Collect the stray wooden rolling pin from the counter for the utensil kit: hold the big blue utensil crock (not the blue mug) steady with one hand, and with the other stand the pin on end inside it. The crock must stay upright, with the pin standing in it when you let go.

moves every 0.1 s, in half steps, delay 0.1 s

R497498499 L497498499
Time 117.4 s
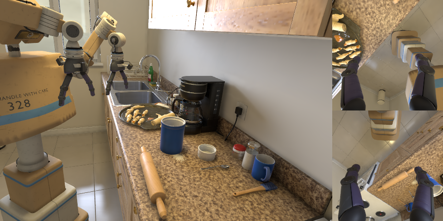C521 R425569437500600500543500590126t500426646i500574647e366494407 L447577502500600500457500410126t500575646i500426647e421500552

L497496499
R496498497 L500494500497494499500
L504492503493486499500
L510490506488478500500e490512526
L515488510481470499500e486518536
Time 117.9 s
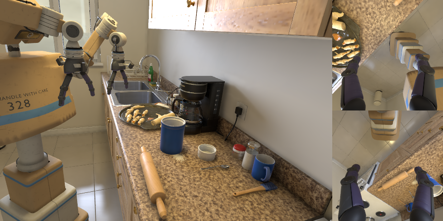C521 R425569437500600500543500590126t500426646i500574647e366494407 L449576503500600495466495406126t500575646i500426647e420502555

L521486513478462501500e484528546
L525486516471454502500e484538553
L528486517467450507500e482546558
L530488517462446510500e483556560
L534492515458442515500e489570561
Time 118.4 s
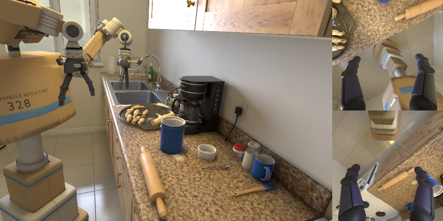C521 R425569437500600500543500590126t500426646i500574647e366494407 L457573507502595468507468405126t500575646i500426647e415513570

L536498512454440521500e496582558
L537504504452444529500e505590550
L538512495451448535500e514598541
L539518480452452541500e526604529
L538522465455458546500e539604512
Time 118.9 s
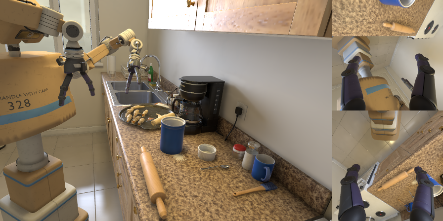C521 R425569437500600500543500590126t500426646i500574647e366494406 L468575506503573432561445443126t500575646i500426647e418537582

L537526443457466554500e557604495
L532528422462476556500e568594478
L527528402469482559500e576582460
Re505502504 L520524388481490559500e585560443
L509518378492496555500e586536429
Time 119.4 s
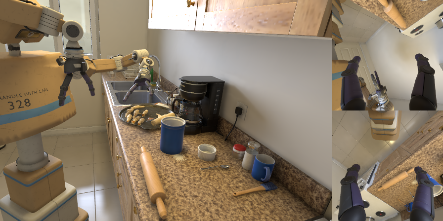C521 R425569437500600500543500590126t500426646i500574647e366494406 L476582484488547413593474473126t500575646i500426647e436560574

L500514369503500551500e585512415
L492512367512502546500e582492405
L487510379522502536500e571470402
R496498500 L485512391532498528500e560452402
L487512404539494520500e547436400
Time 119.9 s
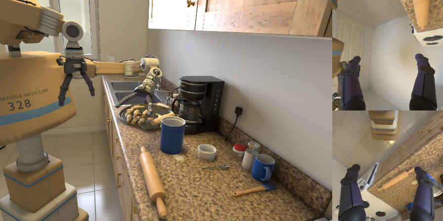C521 R425569437500600499543501590126t500426646i500574647e365494407 L474587452468551420595516472126t500575646i500426647e457556549

L495510422541490511500e532424406
L504508438543486503500e520418409
L516504454543480494500e505416419
L526498469542476488500e494414423
L536490482537474484500e484418431
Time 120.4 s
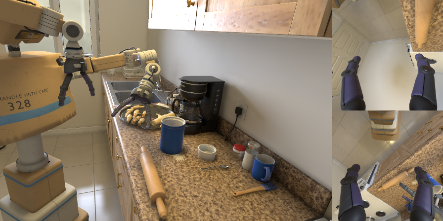C521 R425569437500600499543501590126t500426646i500574647e366494407 L477590437477576440597525494126t500575646i500426647e460535526

L540482494531474482500e477426439
L543476499526474481500e473434448
L541472504520476479500e474444457
L536470507517478481500e475454464
L532470507513480483500e476464470
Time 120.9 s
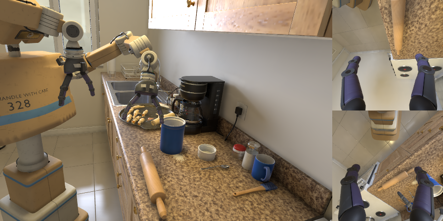C521 R425569437500600500543501590126t500426646i500574647e366494407 L489585438502590456598508519126t500575646i500426647e454519515

L522476506509486488500e483476478
L514484504507492492500e488484484
hold
L497496499501498497500
hold
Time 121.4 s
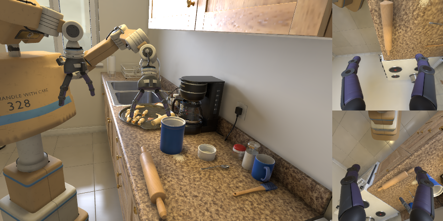C521 R425569437500600500543500590126t500426646i500574647e366494407 L494582439511591461596500527126t500575646i500426647e451515512

hold
hold
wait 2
L492496498
L492494498
hold
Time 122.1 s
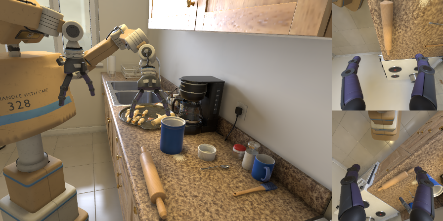C521 R425569437500600500543500590126t500426646i500574647e366494407 L493581439511591461596500527126t500575646i500426647e451514512

hold
hold
Rt500509500i500491500 L498506497t500491500i500510500
Rt500512500i500488500 L498518492t500488500i500512500
Rt500511500i500489500 L498540488t500489500i500511500
Rt500508499i500490499 L500558484t500492500i500510500
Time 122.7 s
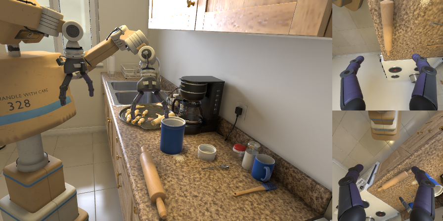C521 R425569437500600500543500590109t500437646i500562647e366494407 L493586437511591461596500527109t500563646i500437647e452517511

Rt500506500i500491500 L503576480t500493500i500504500
Rt500506500i500496500 L503584477i500504500
Rt500504500 L503586477t500502500i500503500
Rt500502501i500489500 L503588477t500495501i500518500
Rt500499500i500497500 L502582478t500499500i500501500
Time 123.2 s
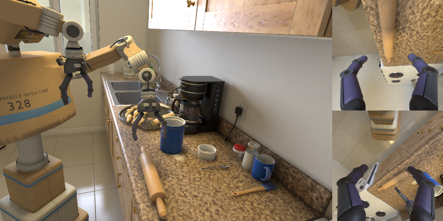C521 R425569437500600500543501590093t500445646i500554647e366494407 L495608432510591461596500527095t500558647i500446647e458529506

Rt500501500i500499500 L501568481t500489500i500514500
Rt500511500i500488500 L501548486t500501499i500493499
Rt500502500i500502500 L500528491i500494499
L498510497
hold
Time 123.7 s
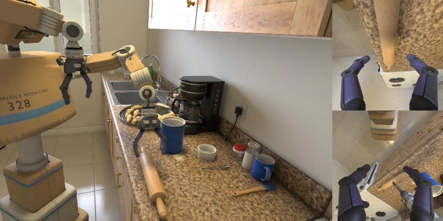C521 R425569437500600500543500590085t500448647i500549647e366494407 L496620429511591461596500527093t500556646i500446647e460537502

hold
hold
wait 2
R495496498
R492496498 L498496501
hold
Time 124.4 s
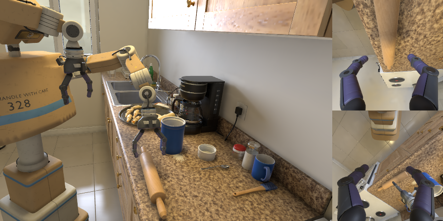C521 R424569437500600500543501590090t500446647i500553647e365494407 L496620429511591461596500527095t500556646i500445646e460537502

hold
hold
L498506497t500492500i500511500
L498520492
L498540488t500494500i500506500
L500556484t500499500i500504500
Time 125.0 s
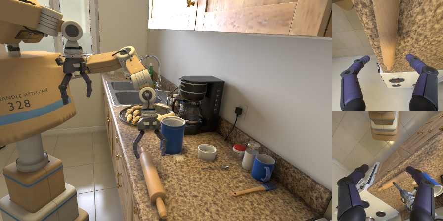C521 R424569437500600500543501590090t500446647i500553647e365494407 L496623428511591461596500527079t500549646i500453646e460540500

L503564480
L502564483t500499500
L499552487t500497500
L499540489t500496500
L499522494t500499500i500504500
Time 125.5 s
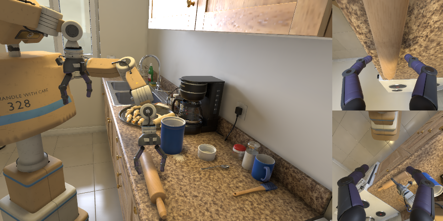C521 R424569437500600500543501590090t500446647i500553647e365494407 L497639424510591461596500527075t500547646i500455646e460552493

L498510497t500495500i500511500
Lt500499500i500504500
L497498499502502499500t500499500i500497500
hold
L497496499500500500500
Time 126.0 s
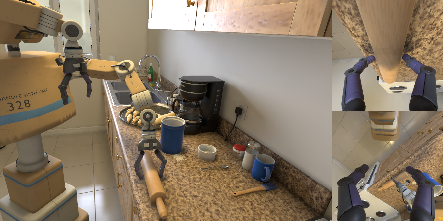C521 R424569437500600500543501590090t500446647i500553647e365494407 L498642423511592461597500526069t500544646i500459647e460553492

Lt500494500i500507500
Lt500488500i500512500
Lt500488500i500512500
Lt500488500i500512500
Lt500501500
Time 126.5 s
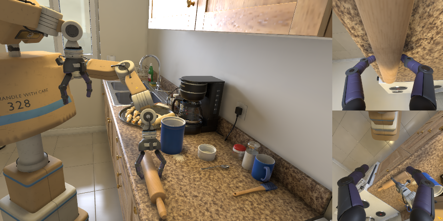C521 R424569437500600500543501590090t500446647i500553647e365494407 L498642423511591461596500527052t500535646i500466647e460553492

Lt500491498i500513497
Lt500480494i500527491
L496498500t500471491i500535486
hold
Lt500471491i500536486
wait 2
R501494497501498497500 L496490500
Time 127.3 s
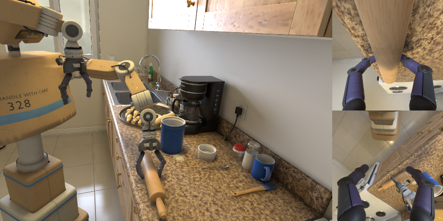C521 R424569437500600500543501590090t500446647i500553647e365494407 L498642423511591461596500526049t500534646i500469646e460553492

R505490497501496493500 L496480500
R511484496501492486500 L497460499499500498500
R518480495502488478500e488492491 L496444500495500496500
R523474492502484471500e485490486 L493428504488500495500
R527472491501482469500e483488482 L492422511481500495500
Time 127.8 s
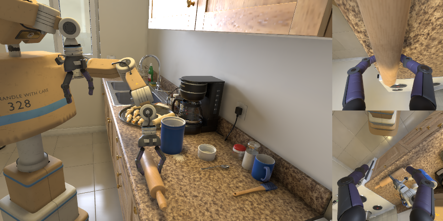C521 R429566436511599501536495593090t500446647i500553647e361492405 L497634423512590459596499527049t500534646i500469646e461547498

R532470491502480467500e483488482 L492418514470502492500
R532470491503480469500e485490478 L490420515465502490500
R529472491501482469500e490492474 L488420516463502491500
R531470490502482467500e493492467 L487418514460500490500
R531472490502482467500e496494465 L487420514462500489500
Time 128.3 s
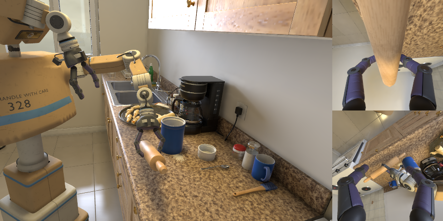C521 R438558435538592507516486598090t500446647i500553647e357489398 L496614427518574435597499526049t500534646i500469647e462543524

R530472488503482469500e500496463 L487422514462502489500
R531472490503480469500e502498460 L489426513460502490500
R531472490502480467500e508502457 L490434515460502490500
R531472490502482467500e513506454 L489438513462502489500
R531472490502482467500e515508450 L487444514462500489500
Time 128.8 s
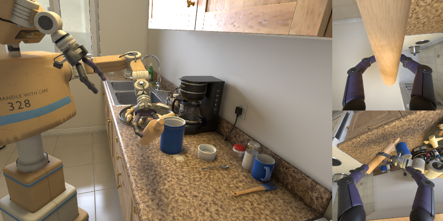C521 R448551432561578518494483598090t500446647i500553647e357488387 L494595430524545414597499526049t500534646i500469646e459548543

R533472489502482467500e520512450 L487446514460500490500
R533472489503482469500e524516445 L489448513459502489500
R533472489503482469500e526520444 L489446513459502489500
R534472490503480469500e524522450 L488448511462502489500
R534472490502480467500 L488448511462500489500
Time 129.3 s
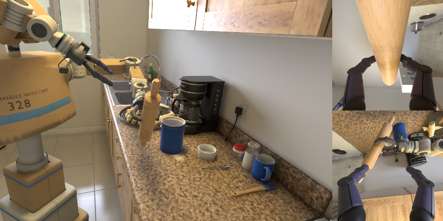C521 R458544430576557530473486595090t500446647i500553647e361492373 L491581433526510404597499526049t500534646i500469646e455558552

R531472490502482467500 L488448511459500489500
R531472490503482469500 L488446511459500489500
R533474489503482469500 L490448510462502489500
R531474490504482470500 L489450509465502490500
R525480491504484475500 L491458508469500490500
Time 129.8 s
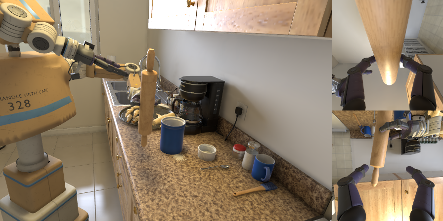C521 R468537428583534545454495589090t500446647i500553647e367499363 L490568437524475406597499525048t500534646i500469646e455567551

R517484493503488480500 L491466505475500493500
R507488496500494488500 L494478501486500496500
R499492498502498495500
R497496499 L496492500497500499500
hold
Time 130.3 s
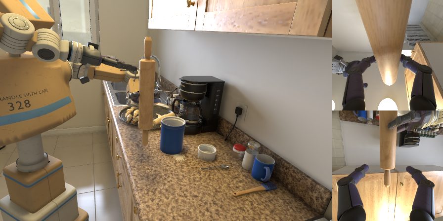C521 R472534427583524551448500585090t500446647i500553647e369502359 L489562438523460411597499526048t500534646i500469646e455570549

L496496497
hold
hold
R494496501 L495494498
L494494497
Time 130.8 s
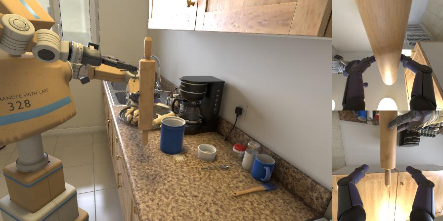C521 R472534427583524551448500585090t500446647i500553647e369503359 L489562438523460411597499526048t500534646i500469646e455570549

hold
hold
hold
R505502504t500505500i500491500
R517506509499500498500
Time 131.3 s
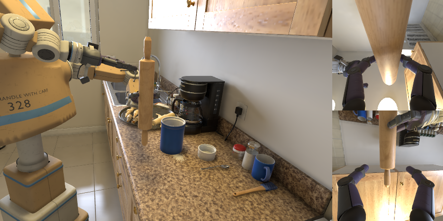C521 R472534427583524551448500585090t500446647i500553647e370503359 L488562438523460411597499526048t500534646i500469646e455571549

R534514520i500496500e539514529
R550520527497500499500i500497500
R553520530t500501500
R548518528t500502500
R531510519t500504500
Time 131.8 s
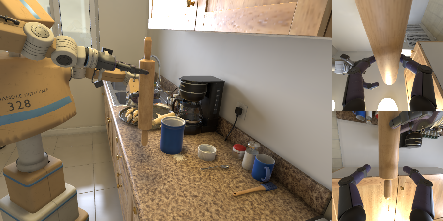C521 R484539434583525551447501585077t500451647i500545647e381508368 L489562438523460411597499526048t500534646i500469646e455570549

R518504511t500501500i500498500
Rt500506500i500489499 Lt500473492i500537485
Rt500501500i500497500
Rt500508499i500489499
Rt500499500i500506500
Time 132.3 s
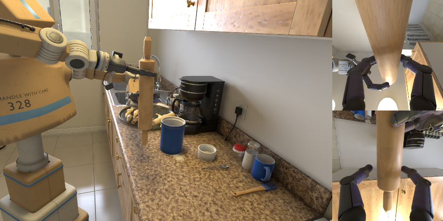C521 R488540436583524551447501585066t500456647i500539647e384510370 L488562438523460411597499526048t500534646i500469646e455570549

Rt500504500i500494500
Rt500512500i500501500
Rt500512500i500499500
Rt500512500i500502500
Rt500502499i500496499
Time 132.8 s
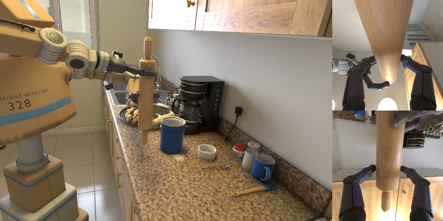C521 R488540436583524551448501585054t500468646i500538647e384510370 L488562438523460411597499526048t500534646i500469646e455570549

Rt500509497i500479496
Rt500517494i500464490
Rt500524492i500461487
hold
Rt500527491i500462487
hold
Rt500526491
hold
L497496499t500478494i500532488
Lt500486498i500522495
Lt500515502i500488503
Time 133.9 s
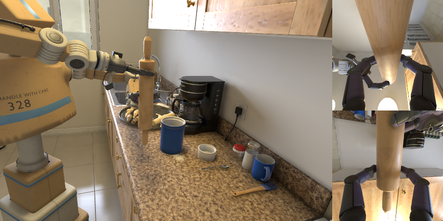C521 R488540436583524551448501585049t500469646i500534646e384510370 L489562438523460411597499525049t500534646i500469646e455570549

Lt500549493i500455497
Lt500562483i500438487
Li500446483
Lt500525485i500468484
Li500483489
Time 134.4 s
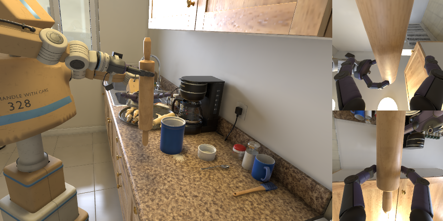C521 R488541436583524551448501585049t500469646i500534646e384510370 L489562438523460411597499526126t500593634i500407635e455570549

hold
Lt500506494i500495496
Lt500502497
Lt500501499
L493500504t500490509i500506504
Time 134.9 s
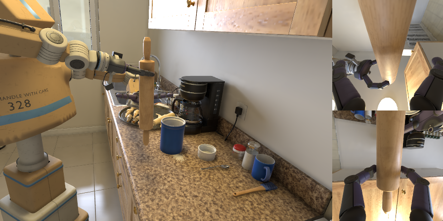C521 R488541436583524551448501585049t500469646i500534646e384510370 L489562438523460411597499526126t500601626i500399630e455570549

L492504514
L488512532500498500500t500496503i500506503
R496496500 L484522553503496501500t500497502i500505503
L481532568505490504500t500498501i500505503
L482540574509482508500t500494504i500503502
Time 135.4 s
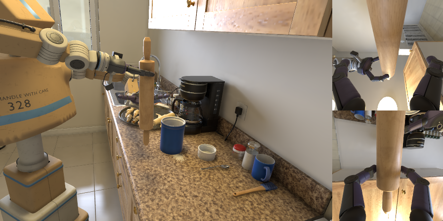C521 R488541436583524551448501585049t500469646i500534646e384510370 L486567448527462412596500529126t500592634i500407634e450571558

L483546576513476511500t500499501
L487546574516472512500
L489546570517470513500t500501499
L490546568518468515500
L494550567518468515500
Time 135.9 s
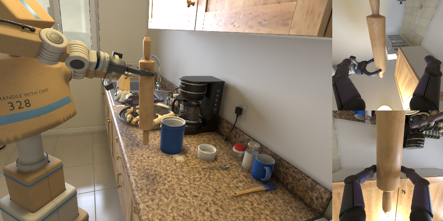C521 R488541436583524551448501585049t500469646i500534646e384510370 L484581468553479418584505553126t500591635i500409636e437568572

L500554564516468516500
L509558561517468513500
L517564555517468513500
L523570553518466515500
L527572552518466515500e518518483
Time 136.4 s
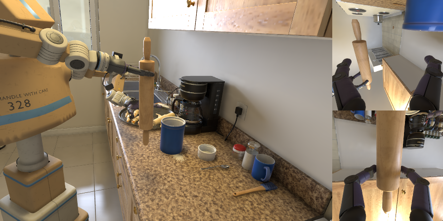C521 R488541436583524551448501585049t500469646i500534646e384510370 L489598485576500435565505576126t500591635i500409636e433569575

L527570552518466515500
L523562545514470513500
L519552538513474511500
L514536524509482508500e504520491
L508520514506488506500
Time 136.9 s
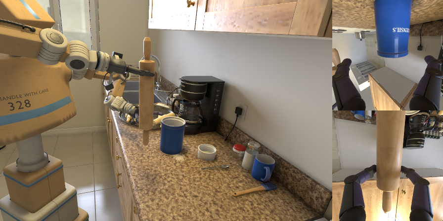C521 R488541436583524551448501585049t500469646i500534646e384510370 L496615497588516456545501590126t500591635i500409636e436574572

hold
L497498499
hold
hold
L506498494t500497503i500506504
L519500489
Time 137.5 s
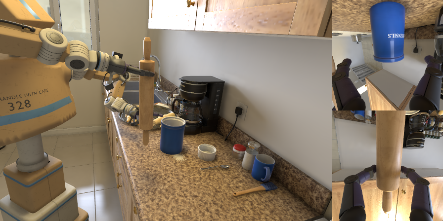C521 R488541436583524551448501585049t500469646i500534646e384510370 L497616497589518458542500591126t500590636i500410636e436576571

L543506478t500496503
L562508467t500495503i500505503
L576510464t500494503i500508504
L578510463t500497502i500502502
R495494498 L563508469t500495503i500509504
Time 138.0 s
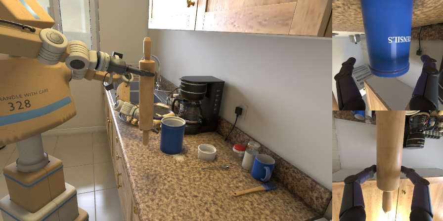C521 R489541436583524551448501585049t500469646i500534646e384510370 L514619490589517458542500591126t500583640i500419642e443577564

L548504475t500500501i500498500
L528502484t500495502i500509504
L516500491t500502499i500496498e513496486
hold
L499496498502500499500
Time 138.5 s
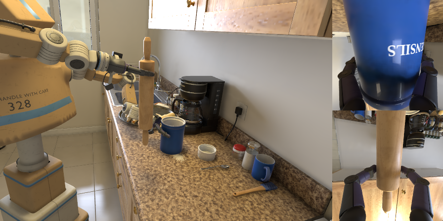C521 R488541436583524551448501585049t500469646i500534646e384510370 L522621486589517458542500591126t500582641i500420643e446577560

hold
hold
Lt500493505i500504503
Lt500486505i500510505
Lt500490504i500511505
Lt500503498i500511503
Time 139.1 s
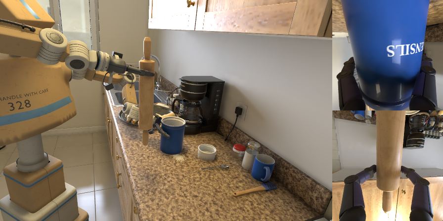C521 R488541436583524551448501585049t500469646i500534646e384510370 L522621486589517459542499591126t500575645i500423644e446577560

Li500512501
Li500513500
Li500512500
Lt500496502i500503500
Lt500481507i500514503
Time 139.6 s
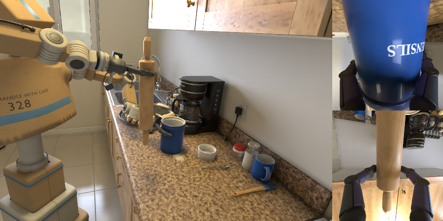C521 R488541436583524551448501585049t500469646i500534646e384510370 L522621486589517458542499591125t500581642i500439646e447577560

Lt500471508i500530502
Lt500468506i500545498
Lt500475504i500547497
L495498496500500500500t500479504i500547498
Li500544499
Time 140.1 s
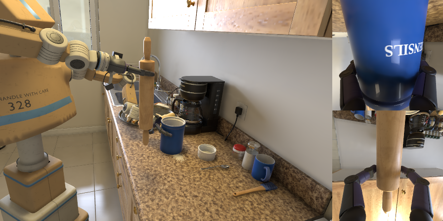C521 R488541436583524551448501585049t500469646i500534646e384510370 L522621486589517458543500591111t500566647i500439647e446577560

hold
hold
Re510516490
Re519532476
Re523544471
Re524548473
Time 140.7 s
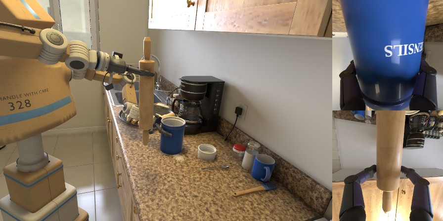C521 R488541436583524551448501585049t500469646i500534646e386515365 L522621486589517458542500591111t500566647i500438647e446577560

Re524550477 Lt500481504i500545499
Re522548483
R496488505502498499500 L490496494
R498478513 L484496488
R500462528501494497500 L470498480
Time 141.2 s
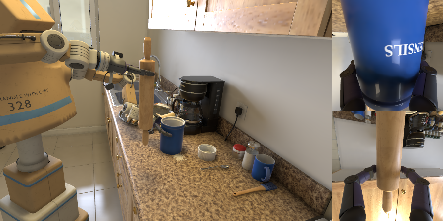C521 R489539437582524551447501585049t500469646i500534646e390523362 L521621485589517458542500591111t500566647i500439647e446577560

R500448541503492496500 L458498471
R504442555504490495500 L449496462
R505446566504490495500 L444496458
R506464575506488494500 L444496458
R506478577506488494500 L447496459
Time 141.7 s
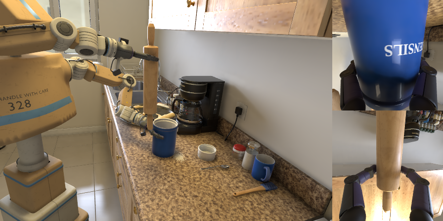C521 R491528453578520559439501580049t500469646i500534646e393521375 L510621477589518458542500591111t500566647i500439647e447584555

R507490570506488494500 L454496464
R504492553503492494500 L466496473
R500496532503496496500 L480496484t500481504i500546498
R496496514 L488496491
hold
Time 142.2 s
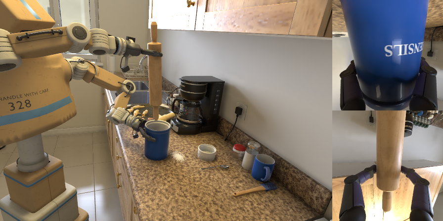C521 R493527466575516565434500575049t500469646i500535646e396524385 L503621472589517458542500591111t500567647i500439647e447589550

R495496498
L494496497
hold
hold
R496504500
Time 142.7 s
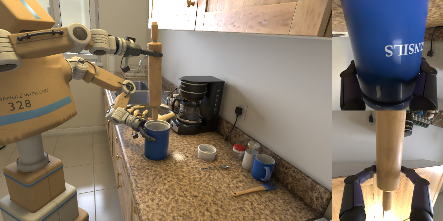C521 R493527466575516565435500576049t500469646i500535646e396524385 L503621472589517458542500591111t500567647i500439647e447590550

R497516502
R501538506
R508554509
R510572513 Lt500482504i500547498
R507582512e521550513
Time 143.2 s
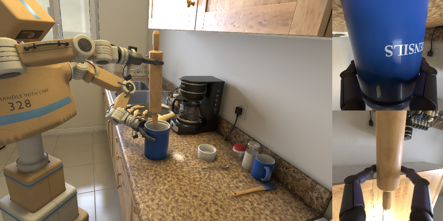C521 R496539468575516565435500576049t500469646i500535646e400531386 L503621472589517458542500591111t500567647i500439647e447590550

R503590510e518554511 Le495504503
R503588505e516556507
R499586503500498500500e515558506
R496576500e511552503
R493560499e506542503
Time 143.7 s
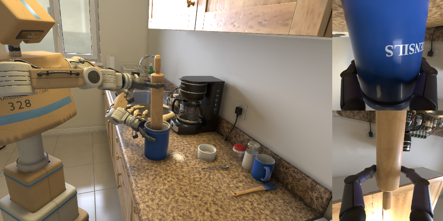C521 R497562470574516565434500575049t500469646i500535646e403545386 L503621471589517458543500590111t500568647i500440647e447590550

R494550497e505534504
R489534492
R483522487
R479514482
R479506482
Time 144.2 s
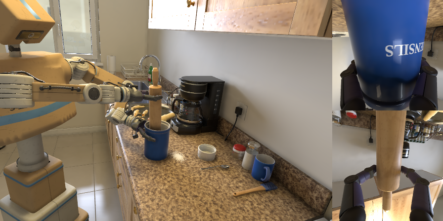C521 R495572468574516565434500575049t500469646i500535646e404550382 L503621471589517458543500590111t500568647i500440647e447590550

R480504486
R485504490
hold
hold
hold
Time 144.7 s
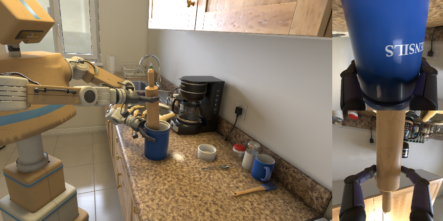C521 R493572466574515565434500575049t500469646i500535646e403549379 L503621471589517458543500590111t500568647i500440647e447590550

R496504500t500513497i500479495
Rt500501500i500499500
Rt500498500i500502500
R496504500t500496500i500504500 Lt500482504i500548497
Rt500488500i500509500
Rt500482500i500515500
Rt500487500i500509500
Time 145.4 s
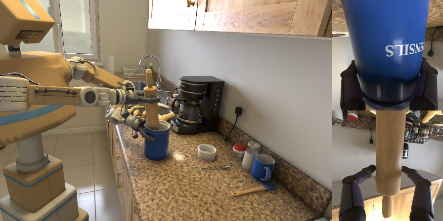C521 R493573466574516565434500575070t500457646i500544647e403550379 L503621471589517458543500590111t500568646i500440647e447590550

Rt500494500
hold
Ri500499500
R494496497
R489496492
R477494483
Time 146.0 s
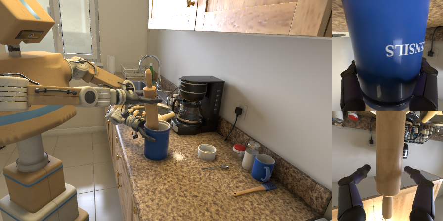C521 R492573466574516565434500575080t500451646i500548647e403549378 L503621471589517458543500590111t500568646i500440647e447590550

R465490471
R456488463
R449488458e483482445
R448488456e478478446
R451488459
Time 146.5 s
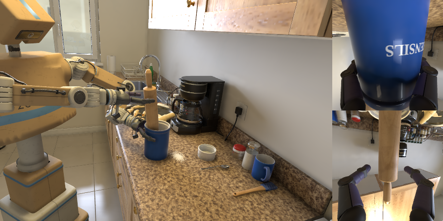C521 R483571457574516565434500575080t500451646i500548647e399545364 L503621471589517458543500590111t500568646i500440647e447590550

R459492468
R472492479
R484496488
hold
hold
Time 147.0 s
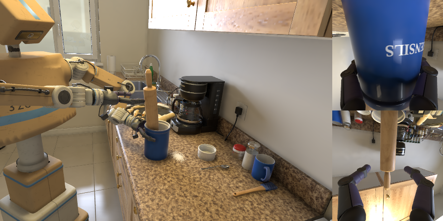C521 R475570452574516565434500575080t500451646i500548647e396543358 L503621471589517458543500590111t500568646i500440647e447590550

hold
hold
hold
R498498497
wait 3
L499496503
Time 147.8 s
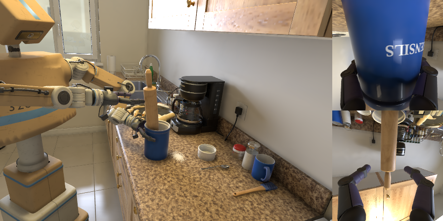C521 R476570451574516565434500575080t500451646i500548647e395543358 L503621471589517458543500590111t500568646i500440647e447590550

L503496505
L510496510
L519496517
L530496524
L536496530
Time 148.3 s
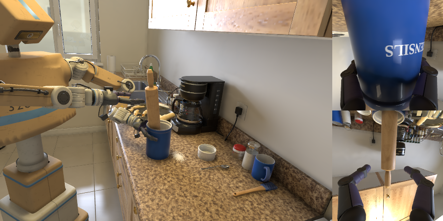C521 R476570451574516565434500575080t500451646i500548647e396543358 L507621474589517458542500591111t500568646i500440647e447587553

L539494533502500499500
L543494535
L543494535
L538494534
L529494527
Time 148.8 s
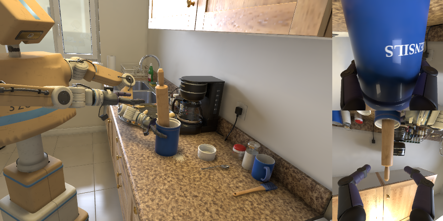C521 R476570451574516565434500575080t500451646i500548647e396543358 L518621483589517458543500590111t500568646i500440647e445581559

L523494521e501482506
L517494513e504486500
L509494508
hold
hold
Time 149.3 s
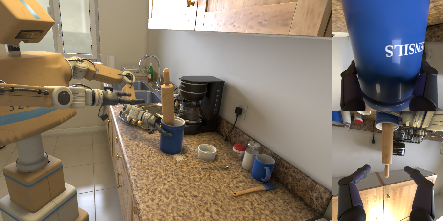C521 R476570451574516565434500575080t500451646i500548647e396543358 L522621486589517458542500591112t500568646i500440647e446578560

hold
Lt500491503i500525502
Lt500501500i500500501
Lt500502500i500498500
Lt500504500i500497500
Lt500506499i500490499
Lt500512495i500482495
Lt500512494i500481494
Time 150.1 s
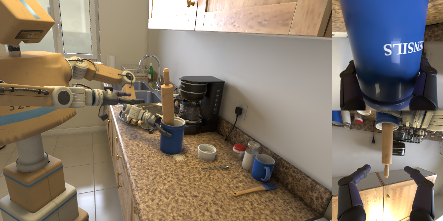C521 R476570451574516565434500575080t500451646i500548647e396543358 L522620486589517459542499591126t500577645i500427646e446578560

Lt500508496i500491496
Lt500501500i500499499
Lt500497502
hold
hold
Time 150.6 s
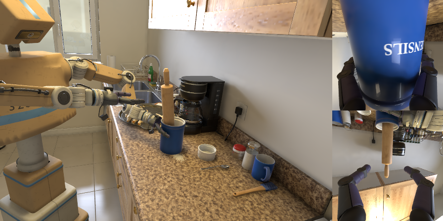C521 R476570451574516565434500575080t500451646i500548647e396543358 L522620486589517458542499591126t500582642i500419643e446578560

L496496500t500499500
L491496500t500499500
L481494506
L466490512
L452488520
R496496500 L439486525
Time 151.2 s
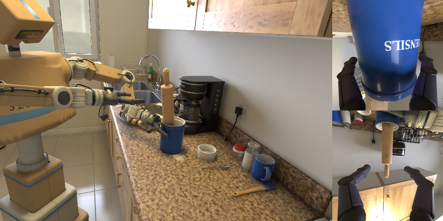C521 R476570451574516565434500575080t500451646i500548647e396543358 L517619488589517458542499591126t500581642i500419643e443577564

L427484530
L424482532
L426482532
L432484529
L446488522
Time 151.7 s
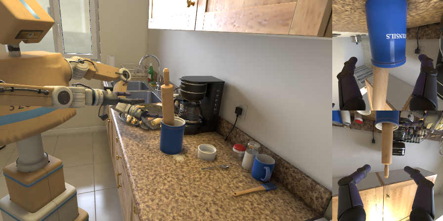C521 R476570451574516565434500575080t500451646i500548647e396543358 L500616497589518458542499591126t500581642i500419643e435575572

L462490514
L481494506
L489496501
hold
hold
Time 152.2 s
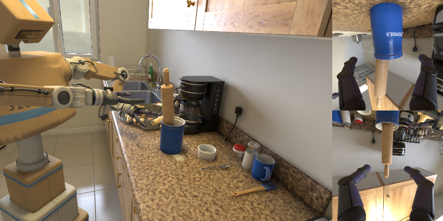C521 R476570451574516565434500575080t500451646i500548647e396543358 L493615500589517458542499591126t500581642i500419643e433575573

hold
hold
hold
hold
hold
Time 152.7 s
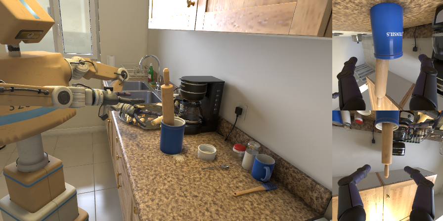C521 R476570451574516565434500575080t500451646i500548647e396543358 L493615500589517458542499591126t500581642i500419643e433576573

hold
hold
hold
hold
hold
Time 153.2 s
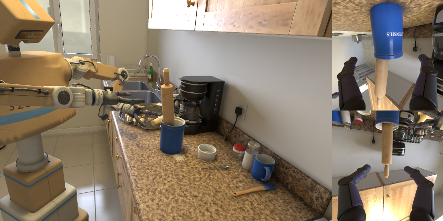C521 R476570451574516565434500575080t500451646i500548647e396543358 L493615500589517458542499591126t500581642i500419643e433576573

done
